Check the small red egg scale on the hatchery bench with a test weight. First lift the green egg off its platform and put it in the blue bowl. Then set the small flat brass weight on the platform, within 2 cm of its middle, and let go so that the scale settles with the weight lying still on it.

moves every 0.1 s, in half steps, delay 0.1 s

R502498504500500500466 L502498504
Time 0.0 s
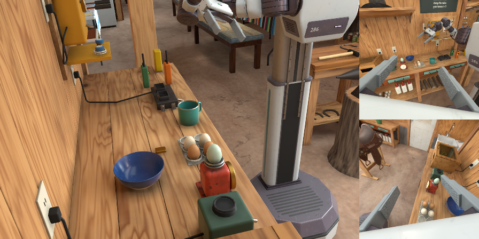C529 R534569510530550419424460448104e504568618 L667559501400509502505533594104e755582553

R497500488502504496500
R487504467505512492500
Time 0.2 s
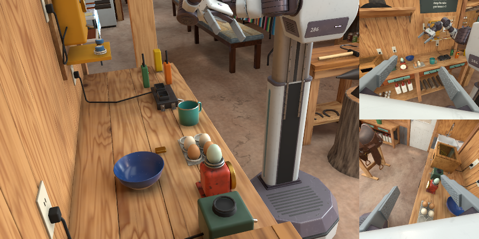C529 R534569509530550419424461448102e504568618 L667559501400509502505533594104e755582553

R479510444509522485500
R474516426513528483500 L500500500
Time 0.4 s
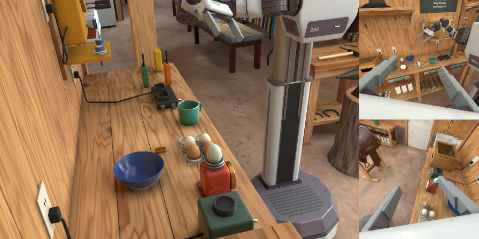C529 R532570505528551418420465451086e503567615 L667559501400509502505533594104e755582553

R473522418512532481500
R473528416512534481500
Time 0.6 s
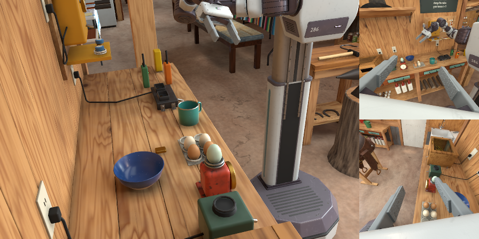C529 R529572497523553418414472458070e500564609 L667560501400509502505533594104e755582553

R475534422512536481500
R475540424513536483500
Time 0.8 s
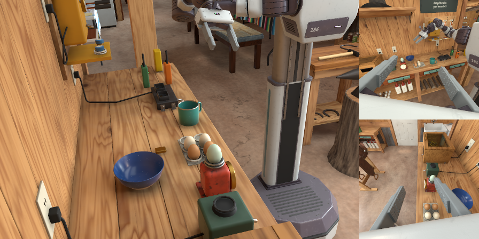C529 R526575488517555418408480467070e499562601 L667560500400509502505532594104e755582553

R478546426511538485500e490488412
R480552425509538485500
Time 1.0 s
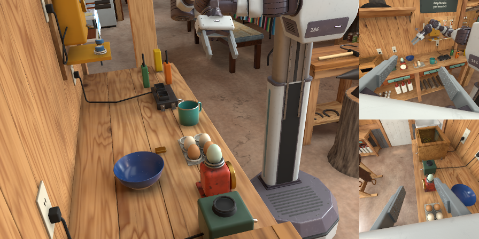C529 R524580480511558419403487478070e497559594 L667559501400509502505533594104e755582553

R482558429509538487500
R484564431509540489500
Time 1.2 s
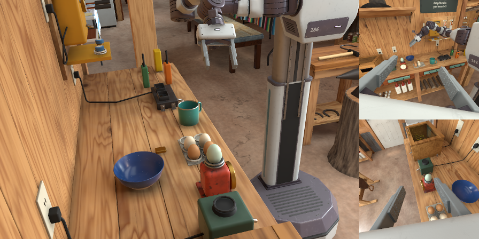C529 R522585473503560420401493491070e497559585 L667560500400509502505533594104e755582553

R487568437507540491500
R489574441505540492500
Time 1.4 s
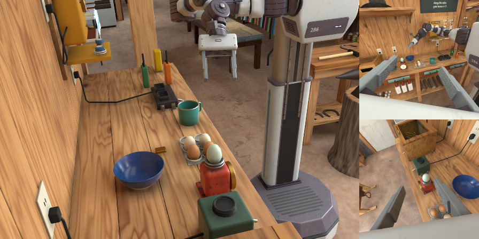C529 R520592466495563423400497504070e497557577 L667560500400509502505533594104e755582553

R490576449503540494500
R492574455502538498500
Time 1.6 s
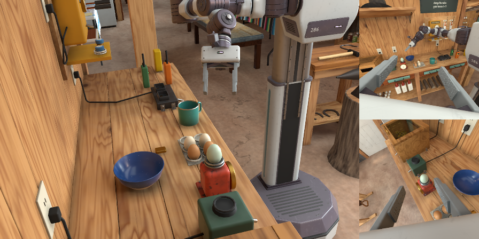C529 R519600459487565425402500517070e498557568 L667560500400509502505533594104e755582553

R495566464500534500500
R498560472498528500500
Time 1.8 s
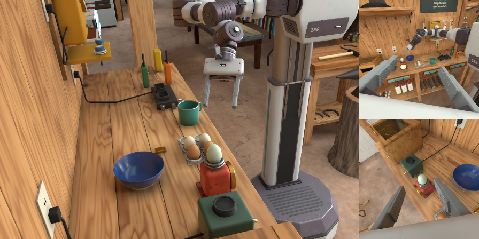C529 R518608455478566428404500529070e500558560 L667560500400509502505533594104e755582553

R500550480498524500500
R501538488498518502500
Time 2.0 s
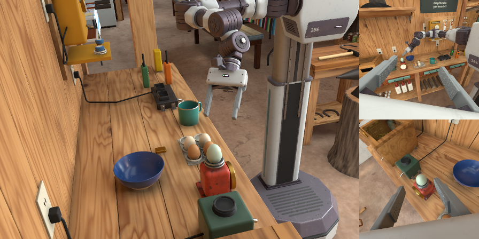C529 R518614452471565430408500538070e502559554 L667560500400509502505532594104e755583553

R501524494498512502500
R502512498
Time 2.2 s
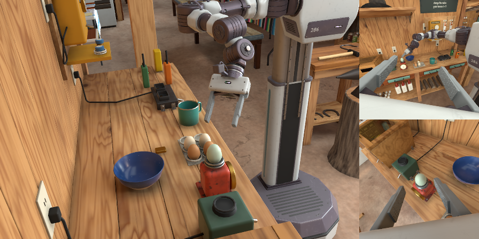C529 R518617450467565431410500544070e504561549 L667560500400509502505533594104e755583553

hold
hold
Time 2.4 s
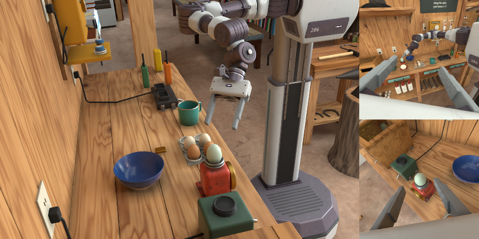C529 R518619450466565432411500545070e505561548 L667560500400509502505533594104e755583553

R502496504
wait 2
R504494504
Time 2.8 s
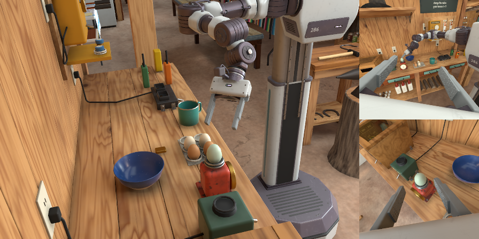C529 R518618450466565432411500545070e505561548 L667560501400509502505533594104e755583553

R504494506
hold
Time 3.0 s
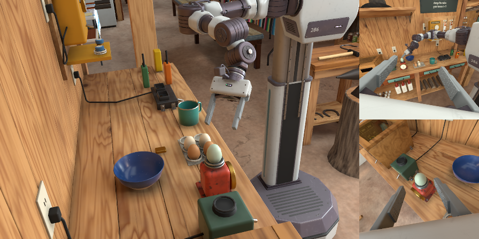C529 R518618450466565432411500545070e505561548 L667560500400509502505533594104e755583553

hold
hold
R495512492
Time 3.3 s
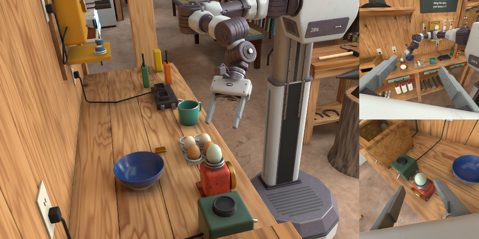C529 R518618450466564432411500545070e505561548 L667559500400509502505533594104e755583553

R490530481
R485546469
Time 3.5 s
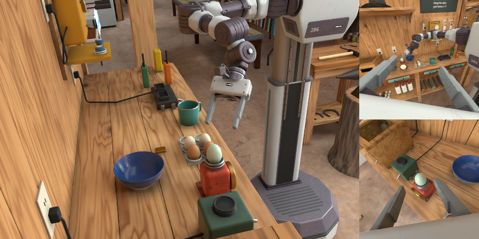C529 R518619450466564432411500545070e505561548 L667559501400509502505533594104e755583553

R483550465
R481548467498502500500
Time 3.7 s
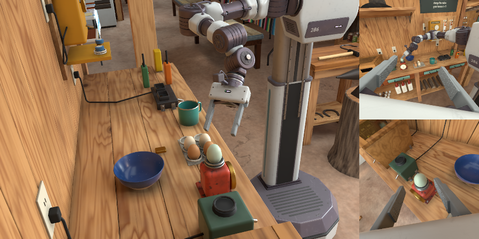C529 R516623447466565432411500545070e506563546 L667559501400509502505533594104e755583553

R485542471
R488536475 L503498506
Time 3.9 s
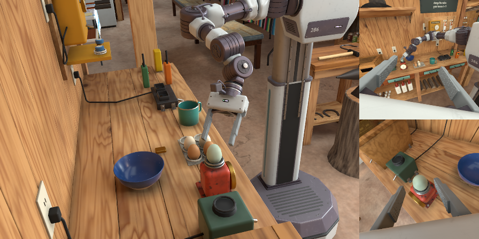C529 R514629443465565432411500545070e507564544 L667560500400509502505532594104e755583553

R490530479e512508477
R490522483
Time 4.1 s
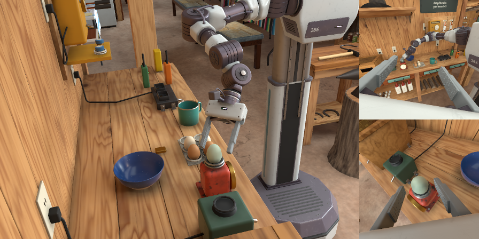C529 R513633440465564432411500546070e508566542 L667560500400509502505533594104e755583553

R493514487
hold
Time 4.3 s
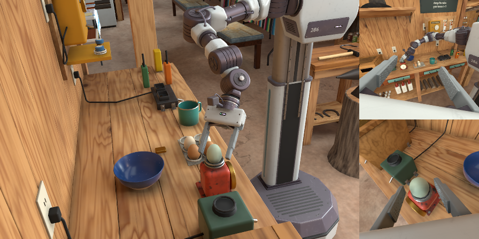C529 R511635438465564432411500546070e509566541 L667559501400509502505533594104e755583553

hold
hold
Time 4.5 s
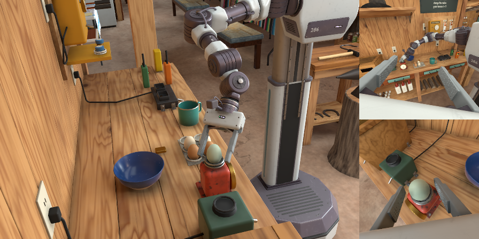C529 R511637436465564432411500546070e509567540 L667560500400509502505533594104e755583553

R502498504500500502470
hold
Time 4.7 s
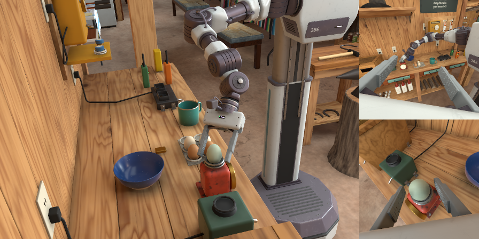C529 R511637437465564432411500546070e509567540 L667559501400509502505533594104e755583553

hold
hold
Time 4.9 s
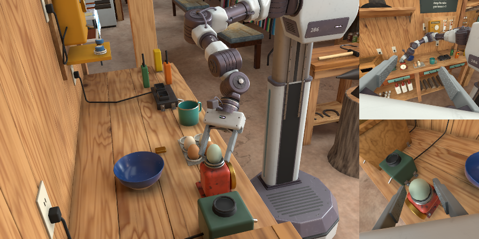C529 R511637437465564432411500546061e509567540 L667559501400509502505533594104e755583553

hold
hold
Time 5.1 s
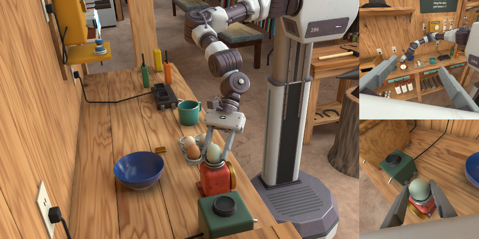C529 R511637437465564432411500546044e509567540 L667560500400509502505533594104e755583553

hold
R500496504500500500496
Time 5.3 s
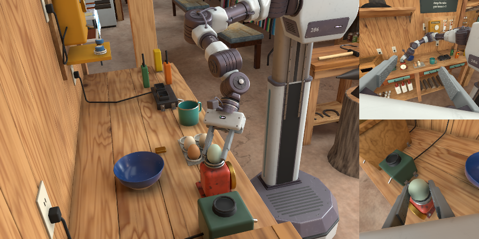C529 R511637437465564432411500546043e509567540 L667559501400509502505533594104e755583553

hold
hold
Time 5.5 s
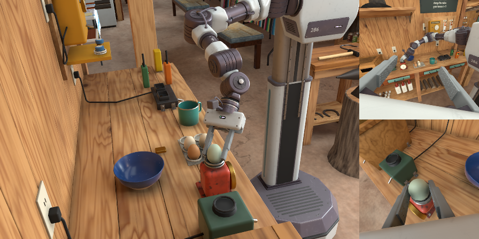C529 R511637437465564432411500546043e509567540 L667559501400509502505533594104e755583553

hold
hold
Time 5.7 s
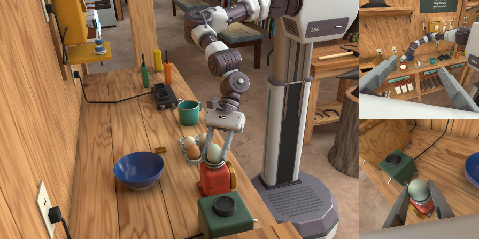C529 R511637437465564432411500546043e509567540 L667559501400509502505533594104e755583553

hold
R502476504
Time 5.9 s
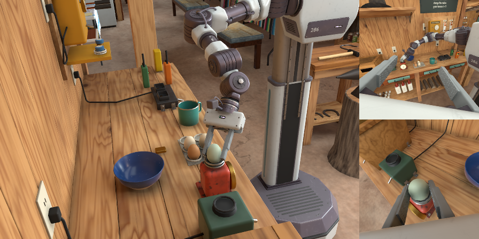C529 R511637437465564432411500546043e509567540 L667559501400509502505533594104e755583553

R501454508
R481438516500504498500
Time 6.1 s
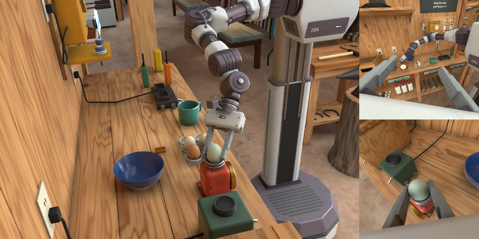C529 R511636437465564432411500546043e509567540 L667560500400509502505533594104e755583553

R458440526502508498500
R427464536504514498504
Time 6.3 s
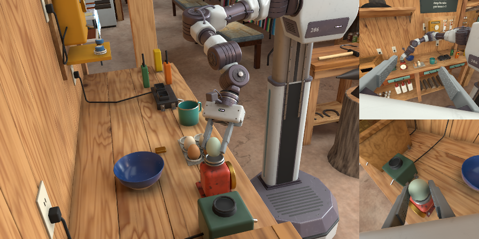C529 R510630438465564432411500546044e508565542 L667560500400509502505533594104e755583553

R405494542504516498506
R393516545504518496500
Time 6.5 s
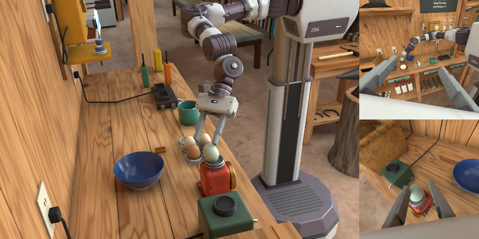C529 R503625441462565434413500550044e506563545 L667559501400509502505533594104e755583553

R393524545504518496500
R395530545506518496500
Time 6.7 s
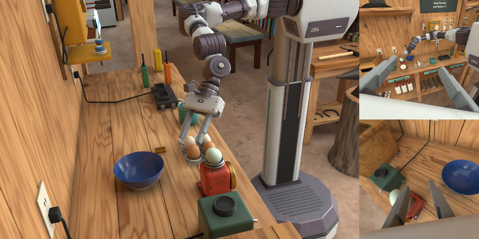C529 R492627445459567438417501555041e504563549 L667559501400509502505533594104e755583553

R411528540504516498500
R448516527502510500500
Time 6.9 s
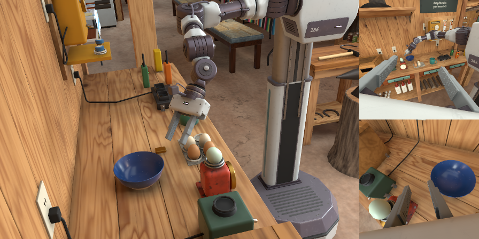C529 R482630449457569441420501560040e503562551 L667559501400509502505533594104e755583553

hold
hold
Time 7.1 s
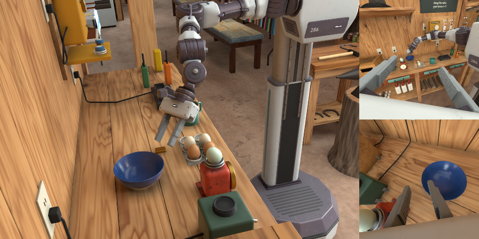C529 R475633452455569444423501564040e503563553 L667559501400509502505533594104e755583553

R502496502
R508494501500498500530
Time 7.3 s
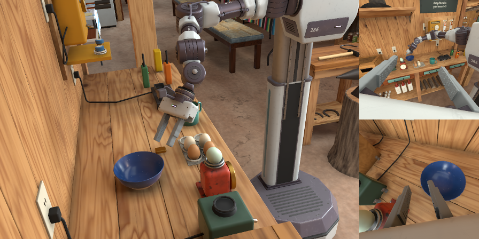C529 R475633452454569444423501564040e503563553 L667559501400509502505533594104e755583553

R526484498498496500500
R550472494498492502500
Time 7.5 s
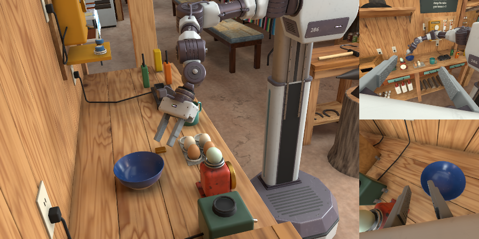C529 R475632452455569444423501563040e503563553 L667560500400509502505533594104e755583553

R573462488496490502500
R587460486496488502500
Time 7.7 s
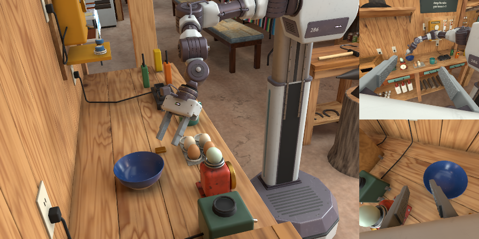C529 R479630451456569442421501561053e503562553 L667559501400509502505533594104e755583553

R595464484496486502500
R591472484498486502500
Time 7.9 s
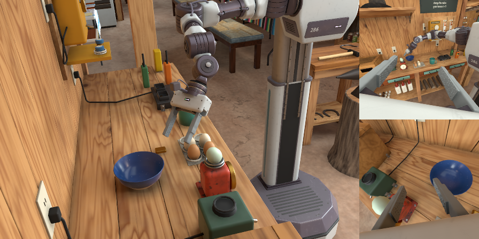C529 R488626450458568440419501558070e503562553 L667559501400509502505533594104e755583553

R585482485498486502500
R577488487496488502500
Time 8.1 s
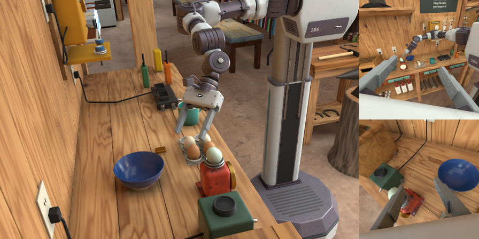C529 R497624448460567437416501554070e503562551 L667560501400509502505533594104e755583553

R567494490496490502500
R558498493498492502500
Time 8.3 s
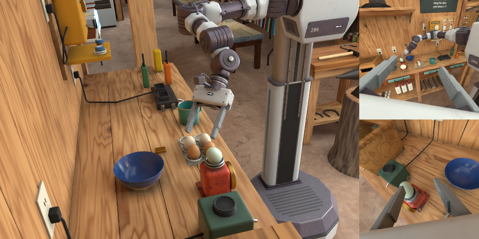C529 R505622446462566435414501550070e504562549 L667560500400509502505532594104e755583553

R548500494498492502500
R538500495
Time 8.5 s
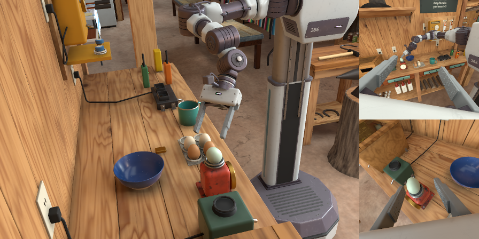C529 R510622445464565433412500548070e505563547 L667559501400509502505533594104e755583553

R520500500500496500500
R508498501500498500500
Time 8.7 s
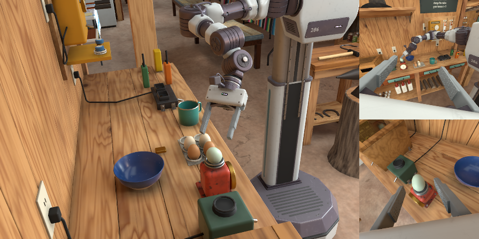C529 R514623445465564432411500546070e506563546 L667559501400509502505533594104e755583553

hold
hold
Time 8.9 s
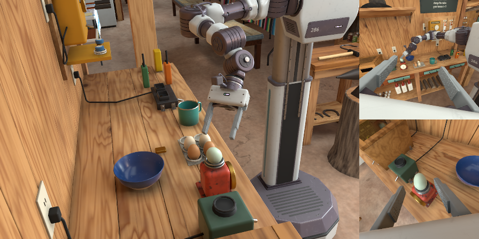C529 R515623444465564432411500545070e506563545 L667560500400509502505533594104e755583553

hold
R497512492
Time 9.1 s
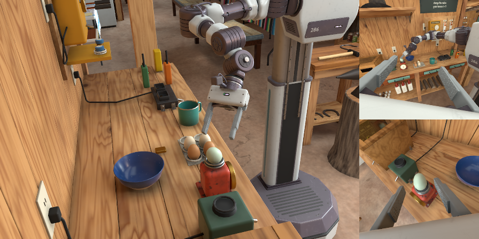C529 R515623445465564432411500545070e506563545 L667559501400509502505533594104e755583553

R492530481
R488542473
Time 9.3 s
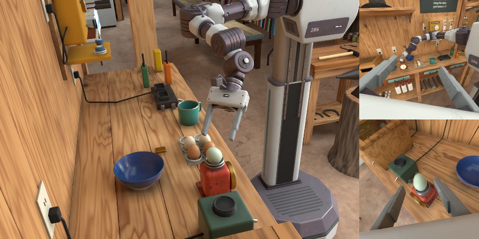C529 R515625443465564432411500545070e506564545 L667559501400509502505533594104e755583553

R485542471
R486538475
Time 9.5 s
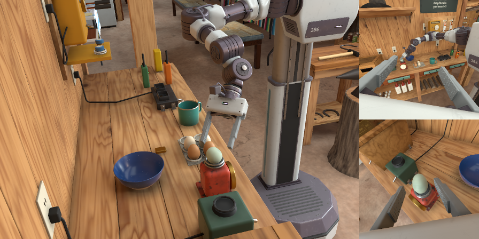C529 R513629440465565432411500545070e507565543 L667560500400509502505533594104e755583553

R488532479
R493522485
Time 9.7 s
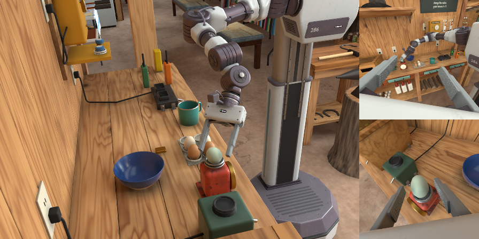C529 R511633437465565432411500545070e508567541 L667560500400509502505532594104e755583553

R495514488
hold
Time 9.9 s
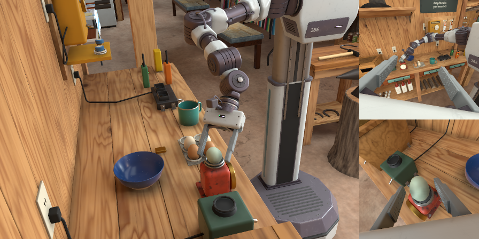C529 R511636435465564432411500545070e509568540 L667559501400509502505533594104e755583553

hold
R502496502
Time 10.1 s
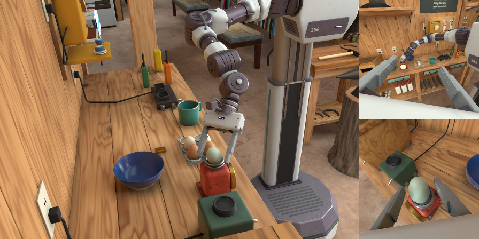C529 R510636435465564432411500545070e510569539 L667559501400509502505533594104e755583553

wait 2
R502498502500500500470
hold
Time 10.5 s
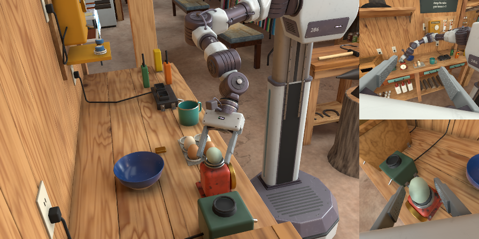C529 R510636435465564432411500545070e510569539 L667559501400509502505533594104e755583553

hold
hold
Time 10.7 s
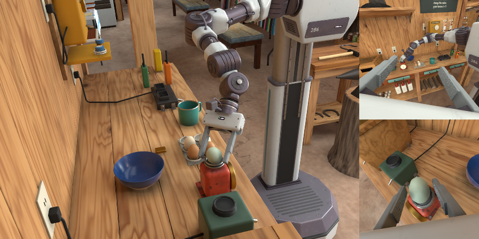C529 R510637435465564432411500545058e510569539 L667560501400509502505533594104e755583553

hold
hold
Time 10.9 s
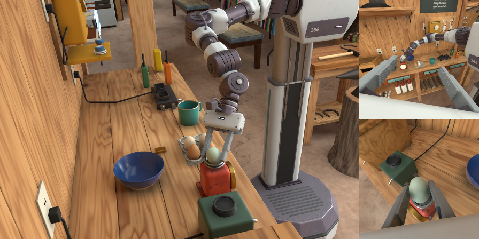C529 R510637435465564432411500545043e510569539 L667559501400509502505533594104e755583553

hold
hold
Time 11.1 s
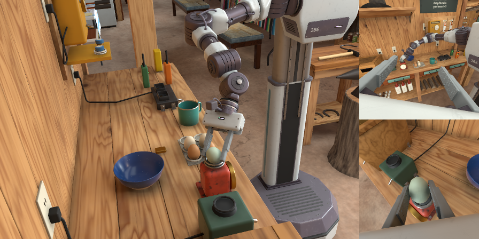C529 R510637435465564432411500545043e510569539 L667559501400509502505533594104e755583553

R503476506500500500496
R499454508
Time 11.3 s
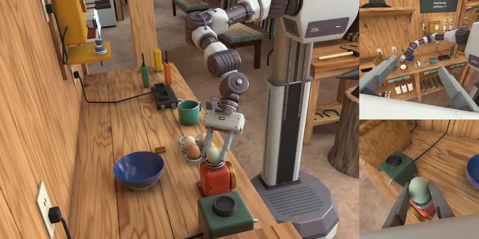C529 R510637435465564432411500545043e510569539 L667559501400509502505533594104e755583553

R481436518500504498500
R458440530502508498500
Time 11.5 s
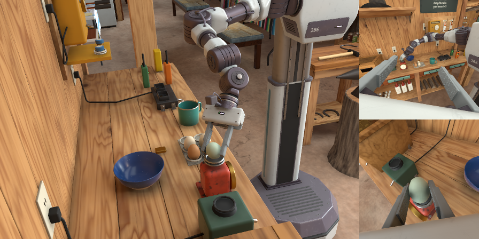C529 R510631435465565432411500545043e509567540 L667560500400509502505533594104e755583553

R429462540502514498500
R406492546504518498500
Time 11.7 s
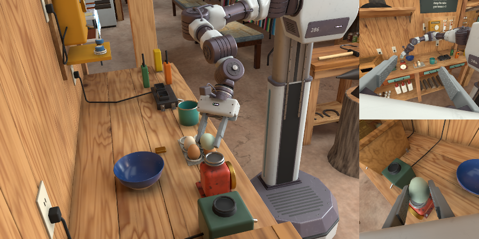C529 R505626438464565433412501548043e507565543 L667559501400509502505533594104e755583553

R394514551506520497500
R394522549506518497500
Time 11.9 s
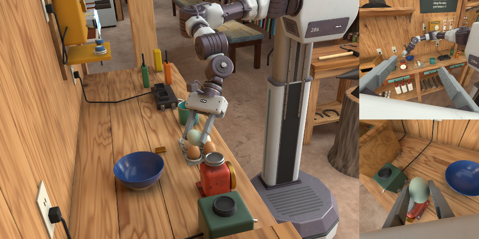C529 R495626443460567437416501554043e506564546 L667559501400509502505533594104e755583553

R398530549504518498500
R400532549504518498500
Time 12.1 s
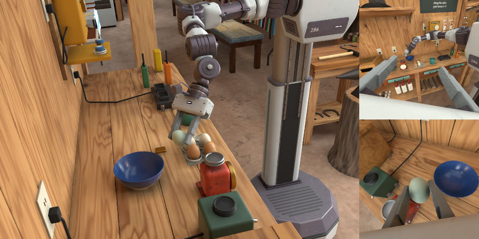C529 R484629448457568441419500559043e504563550 L667559501400509502505533594104e755583553

R412532546504516498500
R419530541504516498500
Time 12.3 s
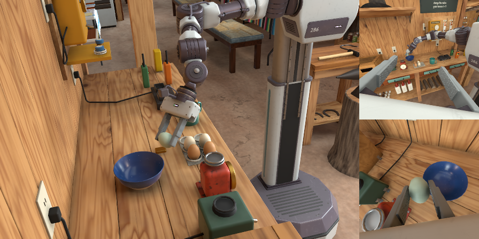C529 R474632452454570445423500564043e503563552 L667559501400509502505533594104e755583553

R431530536502514498500
R442528531502510498500
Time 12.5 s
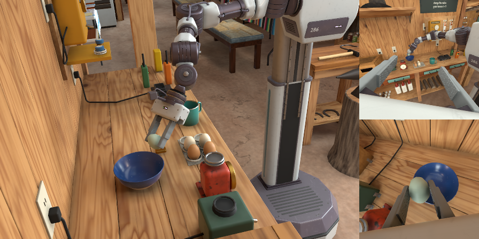C529 R466636456452571448427500568043e503563553 L667559501400509502505533594104e755583553

R454522524502508500500
R467514519502506500500
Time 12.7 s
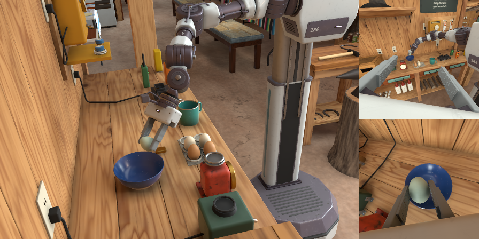C529 R460639459451572450429500570043e503564553 L667560500400509502505533594104e755583553

R483508513500504500500
R493500509
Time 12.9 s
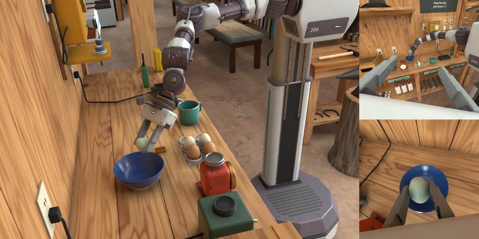C529 R457641460450572452430500572043e503565552 L667559501400509502505533594104e755583553

hold
hold
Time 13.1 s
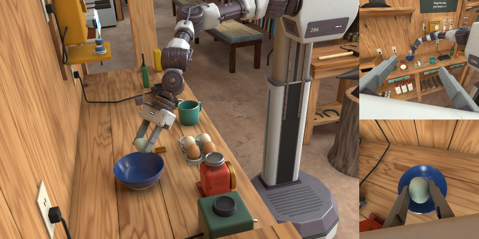C529 R456641460450572452431500572043e503565553 L667559501400509502505533594104e755583553

hold
R498516496
R493536491498500502500
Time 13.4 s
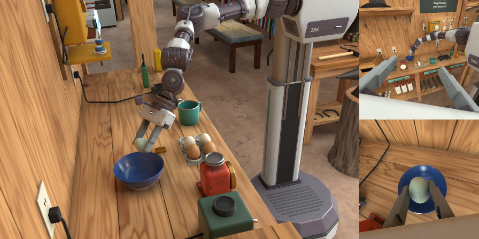C529 R456641460450572452431500572043e503565553 L667559501400509502505533594104e755583553

R489556489
R489560487496502504500
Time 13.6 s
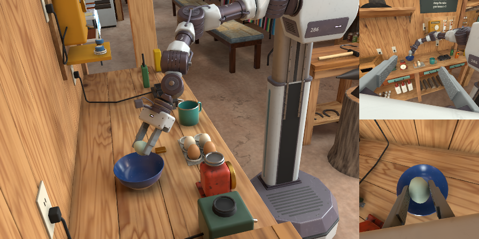C529 R455644459450572451431500572043e504567550 L667559501400509502505533594104e755583553

R491558491
R493552493
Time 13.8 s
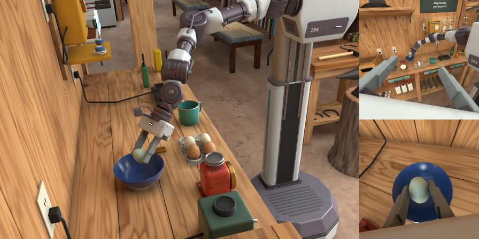C529 R454651458449571451431500572043e506570547 L667560500400509502505533594104e755582553

R494544497
R498536498
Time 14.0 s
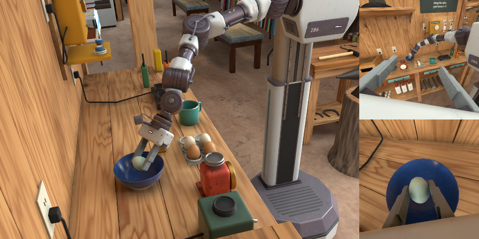C529 R453657457448570451431500573043e508574544 L667560500400509502505533594104e755582553

R498526500
R500518502
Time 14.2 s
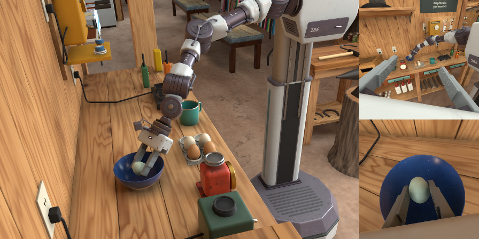C529 R452661456448570451431500573043e510577542 L667559501400509502505533594104e755583553

hold
hold
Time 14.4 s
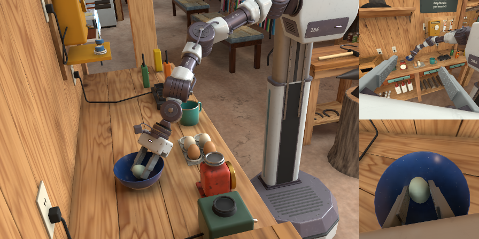C529 R452663456448570451431500573043e511579541 L667559501400509502505533594104e755583553

hold
R502496504500500500513
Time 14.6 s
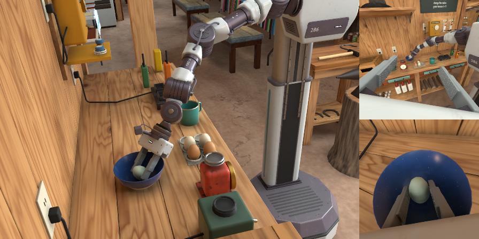C529 R452664456448570451431500573043e511579541 L667559501400509502505533594104e755583553

hold
hold
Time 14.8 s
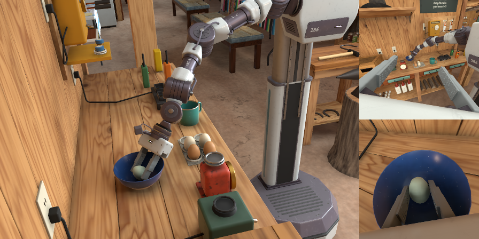C529 R452664456448570451431500573046e511579541 L667559501400509502505533594104e755583553

hold
hold
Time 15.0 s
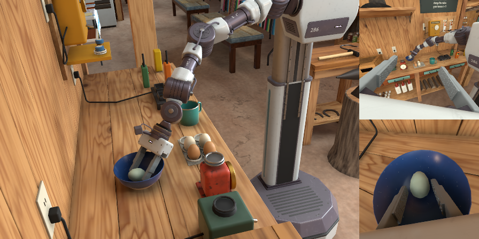C529 R452664456448570451431500573056e511579541 L667560501400509502505533594104e755583553

hold
hold
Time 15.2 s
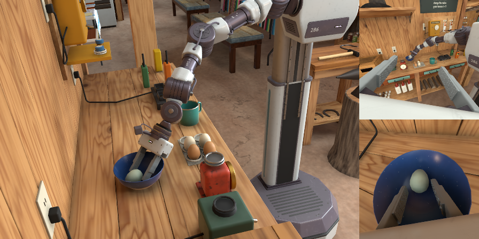C529 R452664456448570451431500573056e511579540 L667560501400509502505533594104e755583553

R502494504
R504476506
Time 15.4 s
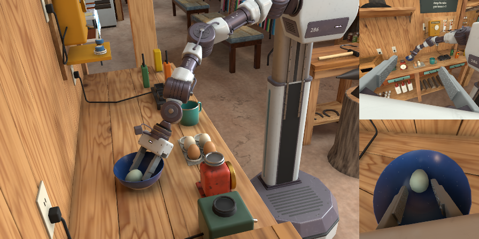C529 R452664456448570451431500573056e511579540 L667559501400509502505533594104e755583553

R507454509
R511428515
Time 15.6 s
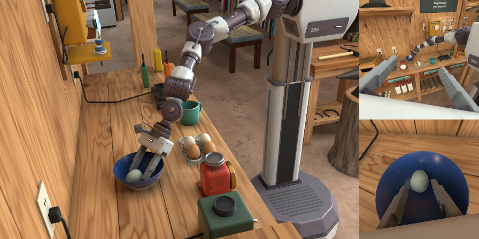C529 R452661456448570451431500573056e510578541 L667560500400509502505533594104e755583553

R516414523500502500500
R524418544502512496500
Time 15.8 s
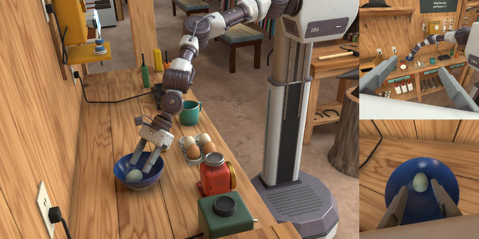C529 R454654458448570451431500573056e508574545 L667559500400509502505533594104e755583553

R532436568503522492500
R537462583505530490500
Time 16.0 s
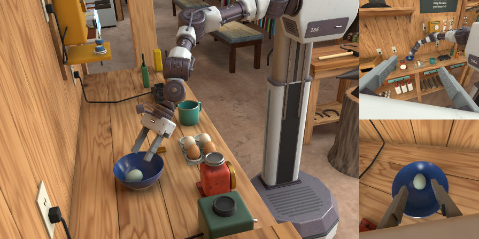C529 R456646462447571454435501576056e504568550 L667559501400509502505533594104e755583553

R538482589507534487500
R538500591507534487500
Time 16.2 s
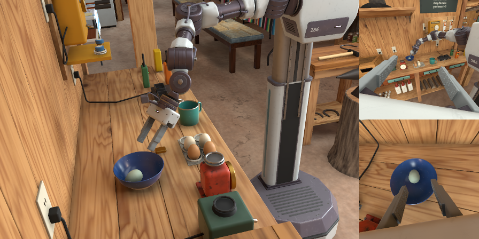C529 R460643471445574461443501582056e502564555 L667559501400509502505533594104e755583553

R536506589507534487500
R533512585507532487500
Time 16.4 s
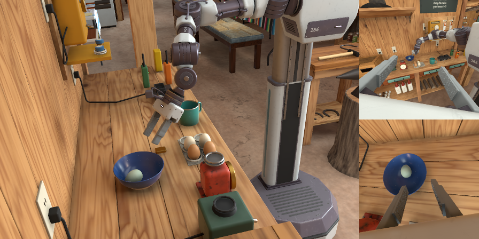C529 R463643479444577469453502588056e501562558 L667560501400509502505533594104e755582553

R533516577507530489500
R530518568505526490500
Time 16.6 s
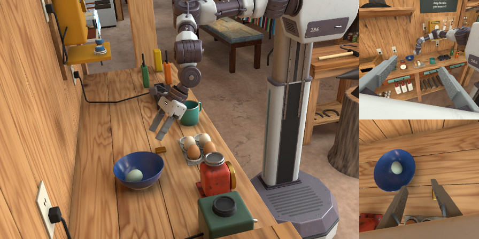C529 R466645487444580476463502593056e500561560 L667559501400509502505533594104e755582553

R525518558505522492500
R520516546503518494500
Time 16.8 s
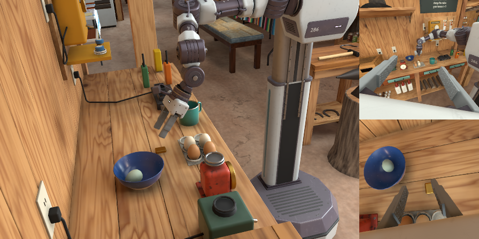C529 R469647494445582482471502596056e500560560 L667559501400509502505533594104e755582553

R517512537504514496500
R512506523502508496500
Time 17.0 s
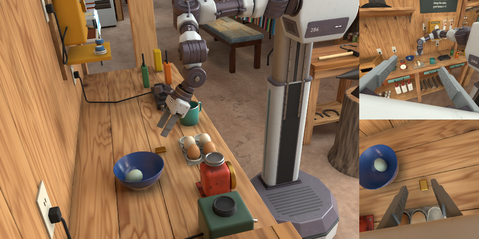C529 R471648498446583486476501597056e500560560 L667559501400509502505533594104e755582553

hold
hold
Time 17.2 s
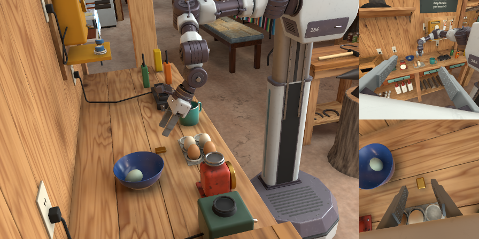C529 R472649499446584488479501598056e500560561 L667559501400509502505533594104e755582553

hold
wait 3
R500498502
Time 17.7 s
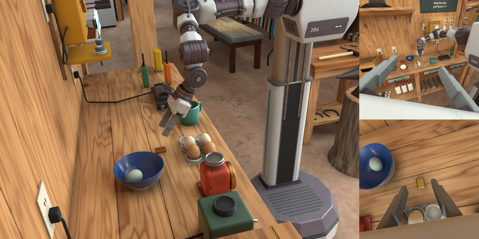C529 R472649499447584488479501598056e500560561 L667559501400509502505533594104e755582553

hold
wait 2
R496520500500500500491
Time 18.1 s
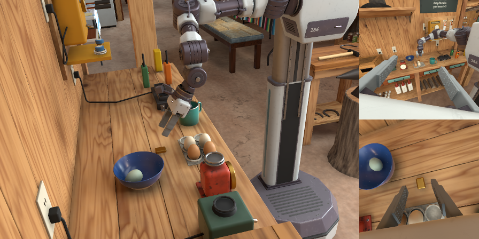C529 R471649499447584488479501598056e500560561 L667559501400509502505533594104e755582553

R490542499
R484560497
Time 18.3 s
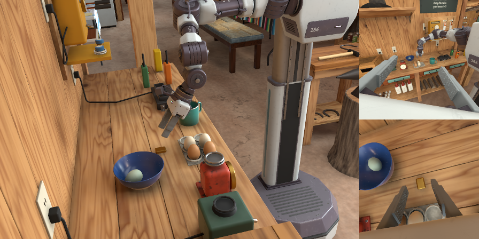C529 R471652499447584488479501598053e500561560 L667559501400509502505533594104e755582553

R480562496
R482556496500500500500
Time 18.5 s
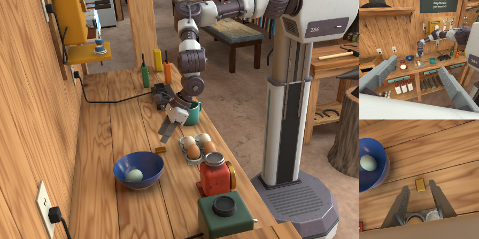C529 R469658499447584488479500598047e501563558 L667559501400509502505533594104e755582553

R484544499
R490532499
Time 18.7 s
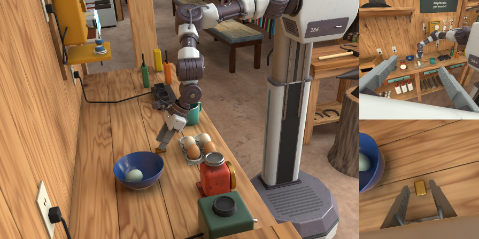C529 R467664498447584488479500598047e502565556 L667560500400509502505533594104e755582553

R492522501
R496512500
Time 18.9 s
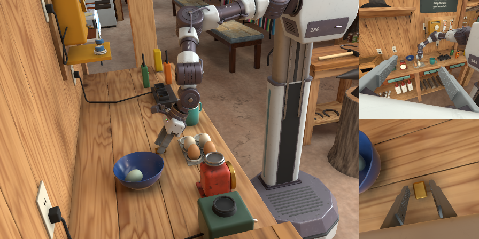C529 R466667498447584488479500598047e502567554 L667559501400509502505533594104e755582553

hold
hold
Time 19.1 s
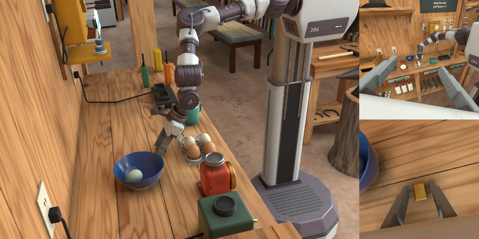C529 R465668498447584488479500598047e503568554 L667559501400509502505533594104e755582553

hold
R502496502500500500473
hold
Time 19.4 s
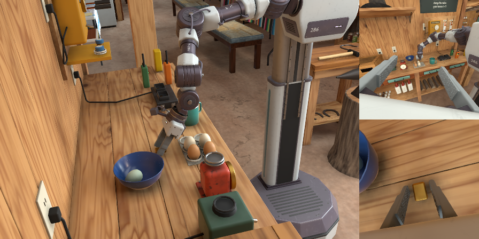C529 R465668498447584488479500598047e503568554 L667559501400509502505533594104e755582553

hold
hold
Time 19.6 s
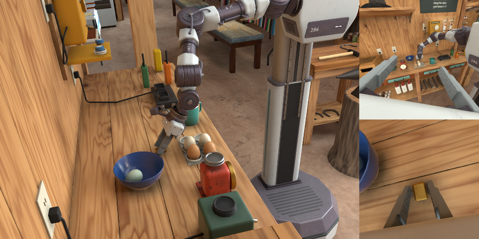C529 R465668497447584488479500598035e503568554 L667559501400509502505533594104e755582553

hold
hold
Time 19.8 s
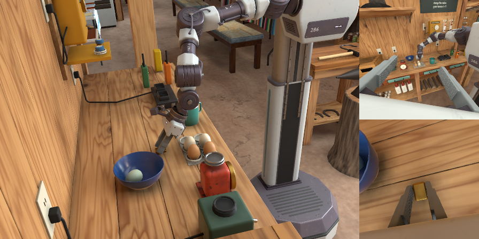C529 R465668497447584489479500598030e503568554 L667559501400509502505533594104e755582553

hold
hold
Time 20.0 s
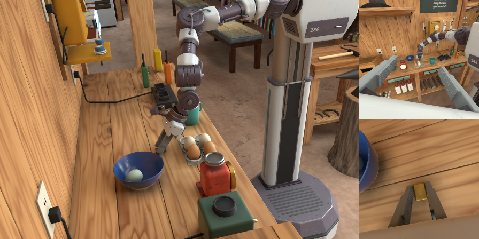C529 R465668497447584489479500598029e503568554 L667559501400509502505533594104e755582553

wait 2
R504476504
R506452503
R512424499500498500500
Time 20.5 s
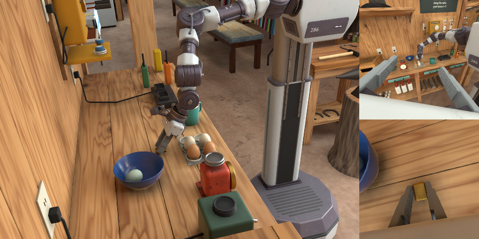C529 R465667497447584488479500598029e503568554 L667560500400509502505533594104e755583553

R521412490500494500500
R537410469500484502500
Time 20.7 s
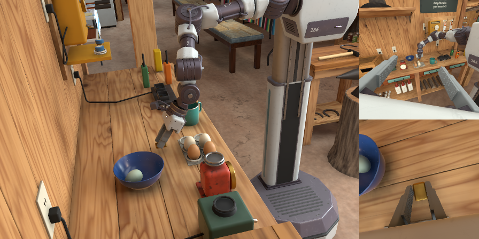C529 R466661497447584488478500598029e502565556 L667559500400509502505533594104e755583553

R554422449500474502500
R566436432500468500500
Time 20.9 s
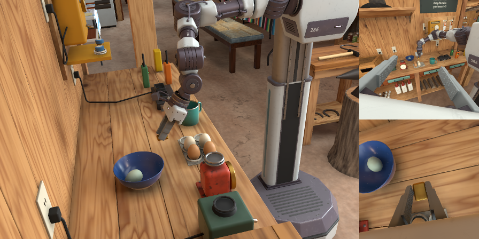C529 R469652495448584486474500597029e501562558 L667559501400509502505533594104e755582553

R572444424500464500500
R574448423500462500500
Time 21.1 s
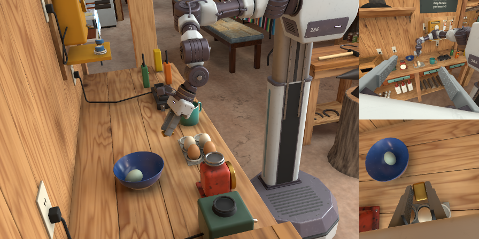C529 R476645488449584480463500593029e501562557 L667559501400509502505533594104e755582553

R574450425500462500500
R574450427500462500500e513504461
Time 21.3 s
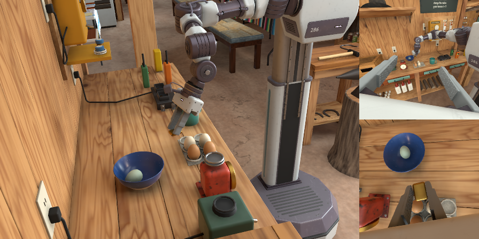C529 R483640480452584474451500587029e502562554 L667560500400509502505532594104e755582553

R576448425500462500500e518500454
R576448425498462500500e520498456
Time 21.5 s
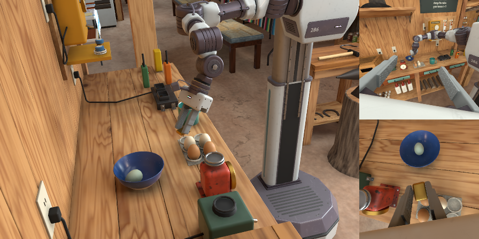C529 R490636473456584468440500580029e503563551 L667559501400509502505533594104e755582553

R574450427498464500500
R569454434500466500500
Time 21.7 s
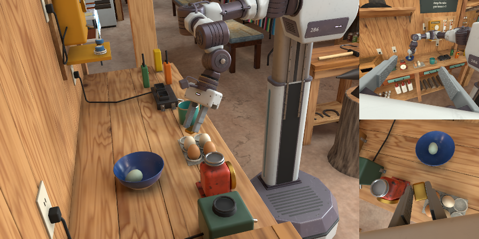C529 R497631465461584462430500572029e505562547 L667559501400509502505533594104e755582553

R561458443500470500500
R554462451500474500500
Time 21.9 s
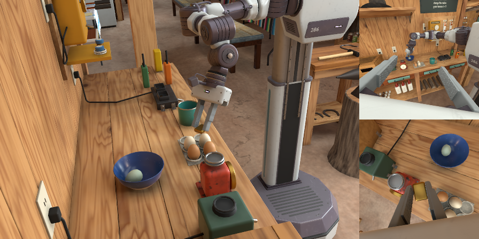C529 R504626458466584458422500563029e507562543 L667560500400509502505533594104e755582553

R547468458498476500500
R537474467498480500500
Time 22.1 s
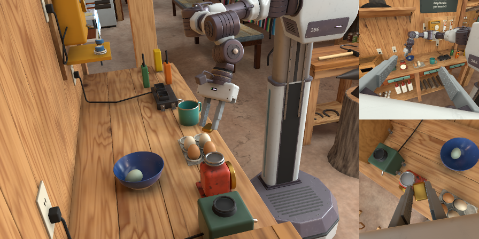C529 R510623452470584455417499555029e509562539 L667560500400509502505533594104e755583553

R530478475498486500500
R519486486500492500500
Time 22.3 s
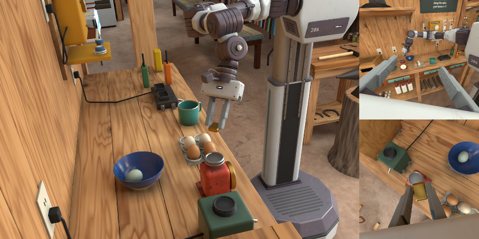C529 R514620448473584452413500549029e511562537 L667560500400509502505533594104e755583553

R510492495
hold
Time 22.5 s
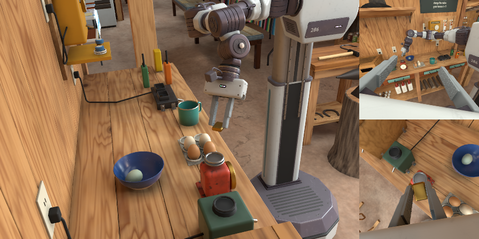C529 R516619446475584452411500546029e512562536 L667559501400509502505533594104e755583553

hold
hold
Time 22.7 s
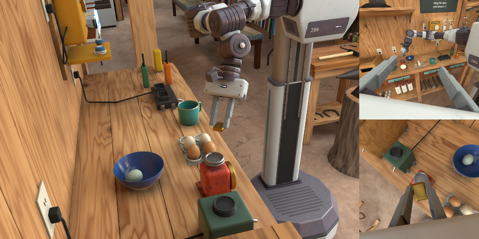C529 R516619446475584452411500545029e512562535 L667559501400509502505533594104e755583553

hold
hold
R503496506
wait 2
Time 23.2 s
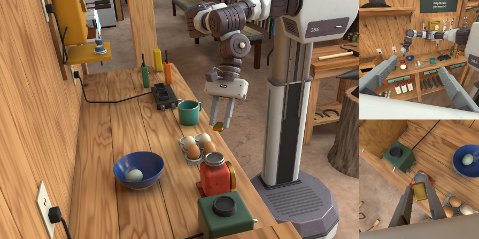C529 R516619446475584452411500546029e512562535 L667560501400509502505533594104e755583553

hold
R495514490
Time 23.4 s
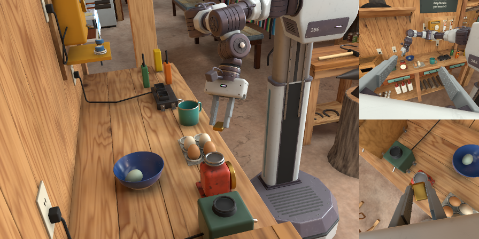C529 R516618446475584452411500546029e512562535 L667560501400509502505533594104e755583553

R488530477
R483544467
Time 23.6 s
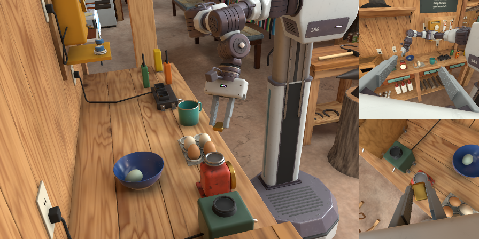C529 R516619446475584452411500545029e512562535 L667559501400509502505533594104e755583553

R481546467
R486546473
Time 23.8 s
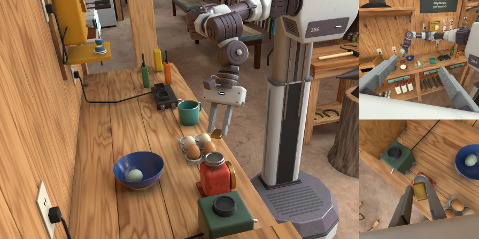C529 R514624442475584452411500546029e513564533 L667559501400509502505533594104e755583553

R488542483
R495538492
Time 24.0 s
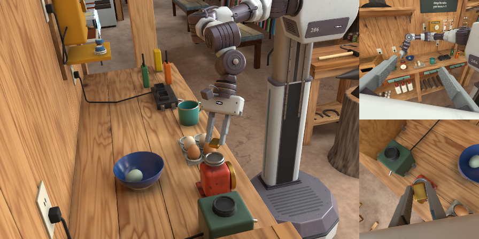C529 R512629439475584452411500546029e514565532 L667560500400509502505532594104e755583553

R500532500
R502524502
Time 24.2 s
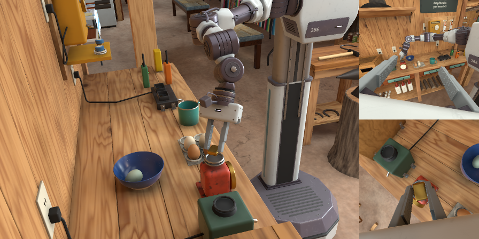C529 R511633437475584452411500546029e515567531 L667559500400509502505533594104e755583553

R502516502
R502508502
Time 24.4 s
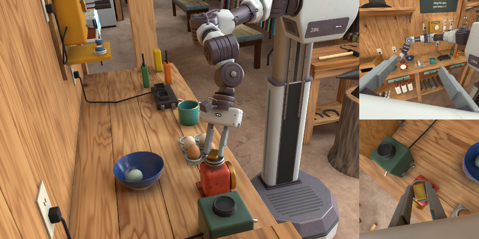C529 R511636437475584452411500546029e515568531 L667559501400509502505533594104e755583553

hold
hold
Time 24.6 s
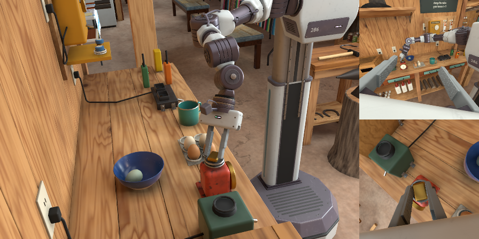C529 R511638437475584452411500546029e515569531 L667560501400509502505533594104e755583553

hold
R500496504500500500515
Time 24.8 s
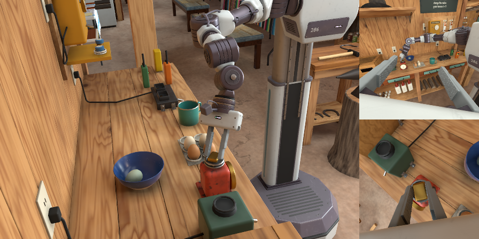C529 R511638437475584452411500546029e515569531 L667560500400509502505533594104e755583553

hold
hold
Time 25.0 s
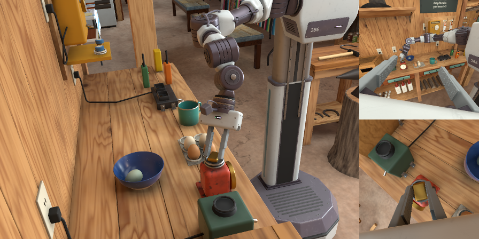C529 R511638437475584452411500545030e515569531 L667559501400509502505533594104e755583553

hold
hold
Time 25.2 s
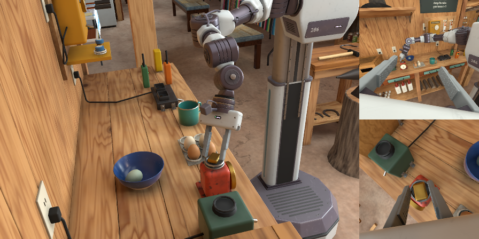C529 R511638437475584452411500546044e515569531 L667559501400509502505533594104e755583553

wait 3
R504478506498498500500
R509458511
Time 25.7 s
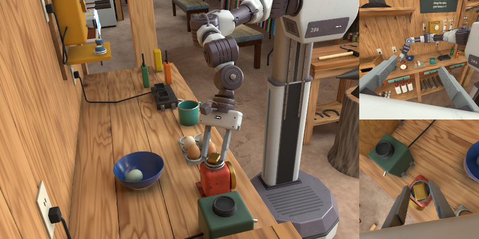C529 R511638437475584452411500546044e515569531 L667559501400509502505533594104e755583553

R514440525492500503500
R522434540488500505500
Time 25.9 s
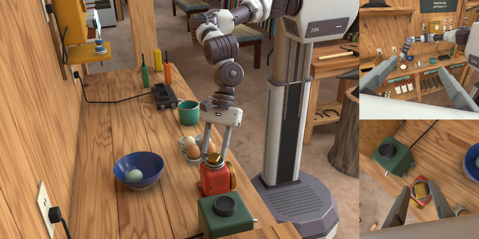C529 R511634438475584451411500545044e514567532 L667560500400509502505533594104e755583553

R525436552483500510500
R527444556479500510500
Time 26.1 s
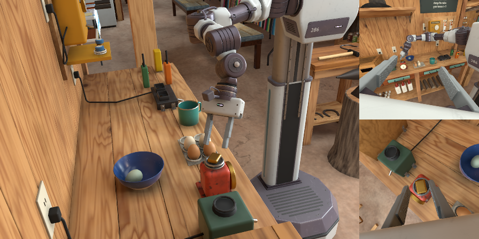C529 R513628441474581448411500545044e512566536 L667560500400509503505533594104e755583553

R527454554481500510500
R526460548483500508500
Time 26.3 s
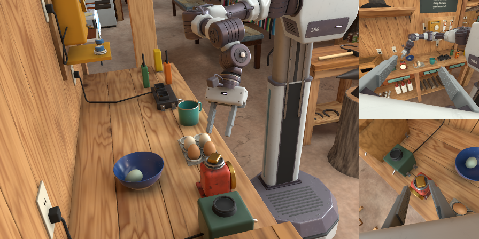C529 R516622447471576442411500545044e508564542 L667559501400509502505533594104e755583553

R524466540485500507500
R519474534487500507500
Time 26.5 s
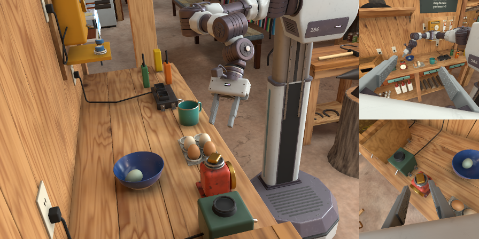C529 R518618451469572437411500545044e506563546 L667559501400509502505533594104e755582553

R510484521
R505492510
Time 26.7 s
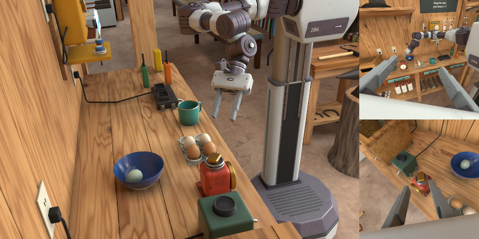C529 R520615455467568434411500545044e505562548 L667560501400509502505533594104e755582553

hold
hold
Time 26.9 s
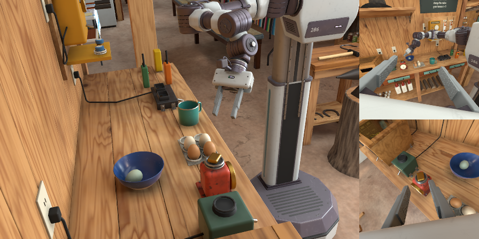C529 R521615456467567433411500545044e504562549 L667559501400509502505533594104e755582553

hold
R502498504
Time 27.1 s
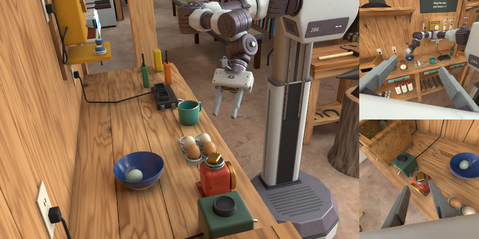C529 R520615455467567433411500545044e504562549 L667559500400509502505533594104e755582553

hold
hold
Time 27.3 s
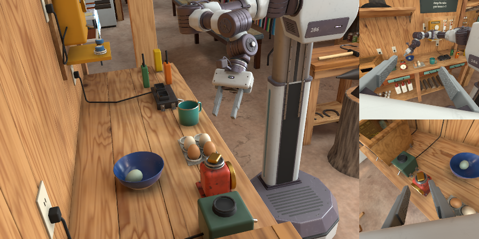C529 R520615455467567433411500545044e504562549 L667559500400509502505533594104e755582553

hold
hold
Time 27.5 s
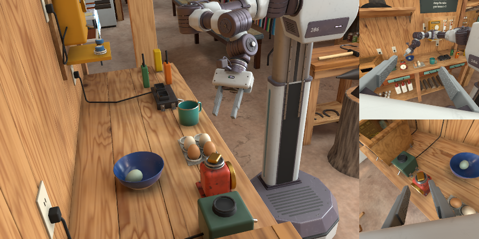C529 R521615456467567433411500545044e504562549 L667559501400509502505533594104e755582553

hold
hold
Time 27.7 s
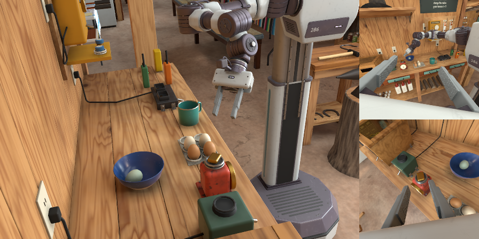C529 R520615456467567433411500545044e504562549 L667559501400509502505533594104e755582553

hold
hold
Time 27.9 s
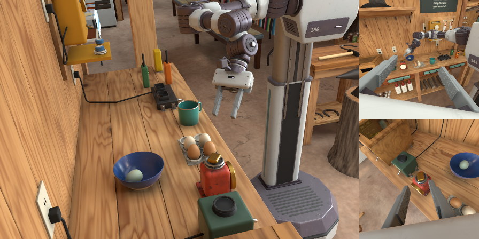C529 R520615456467567434411500545044e504562549 L667560501400509502505533594104e755582553

done
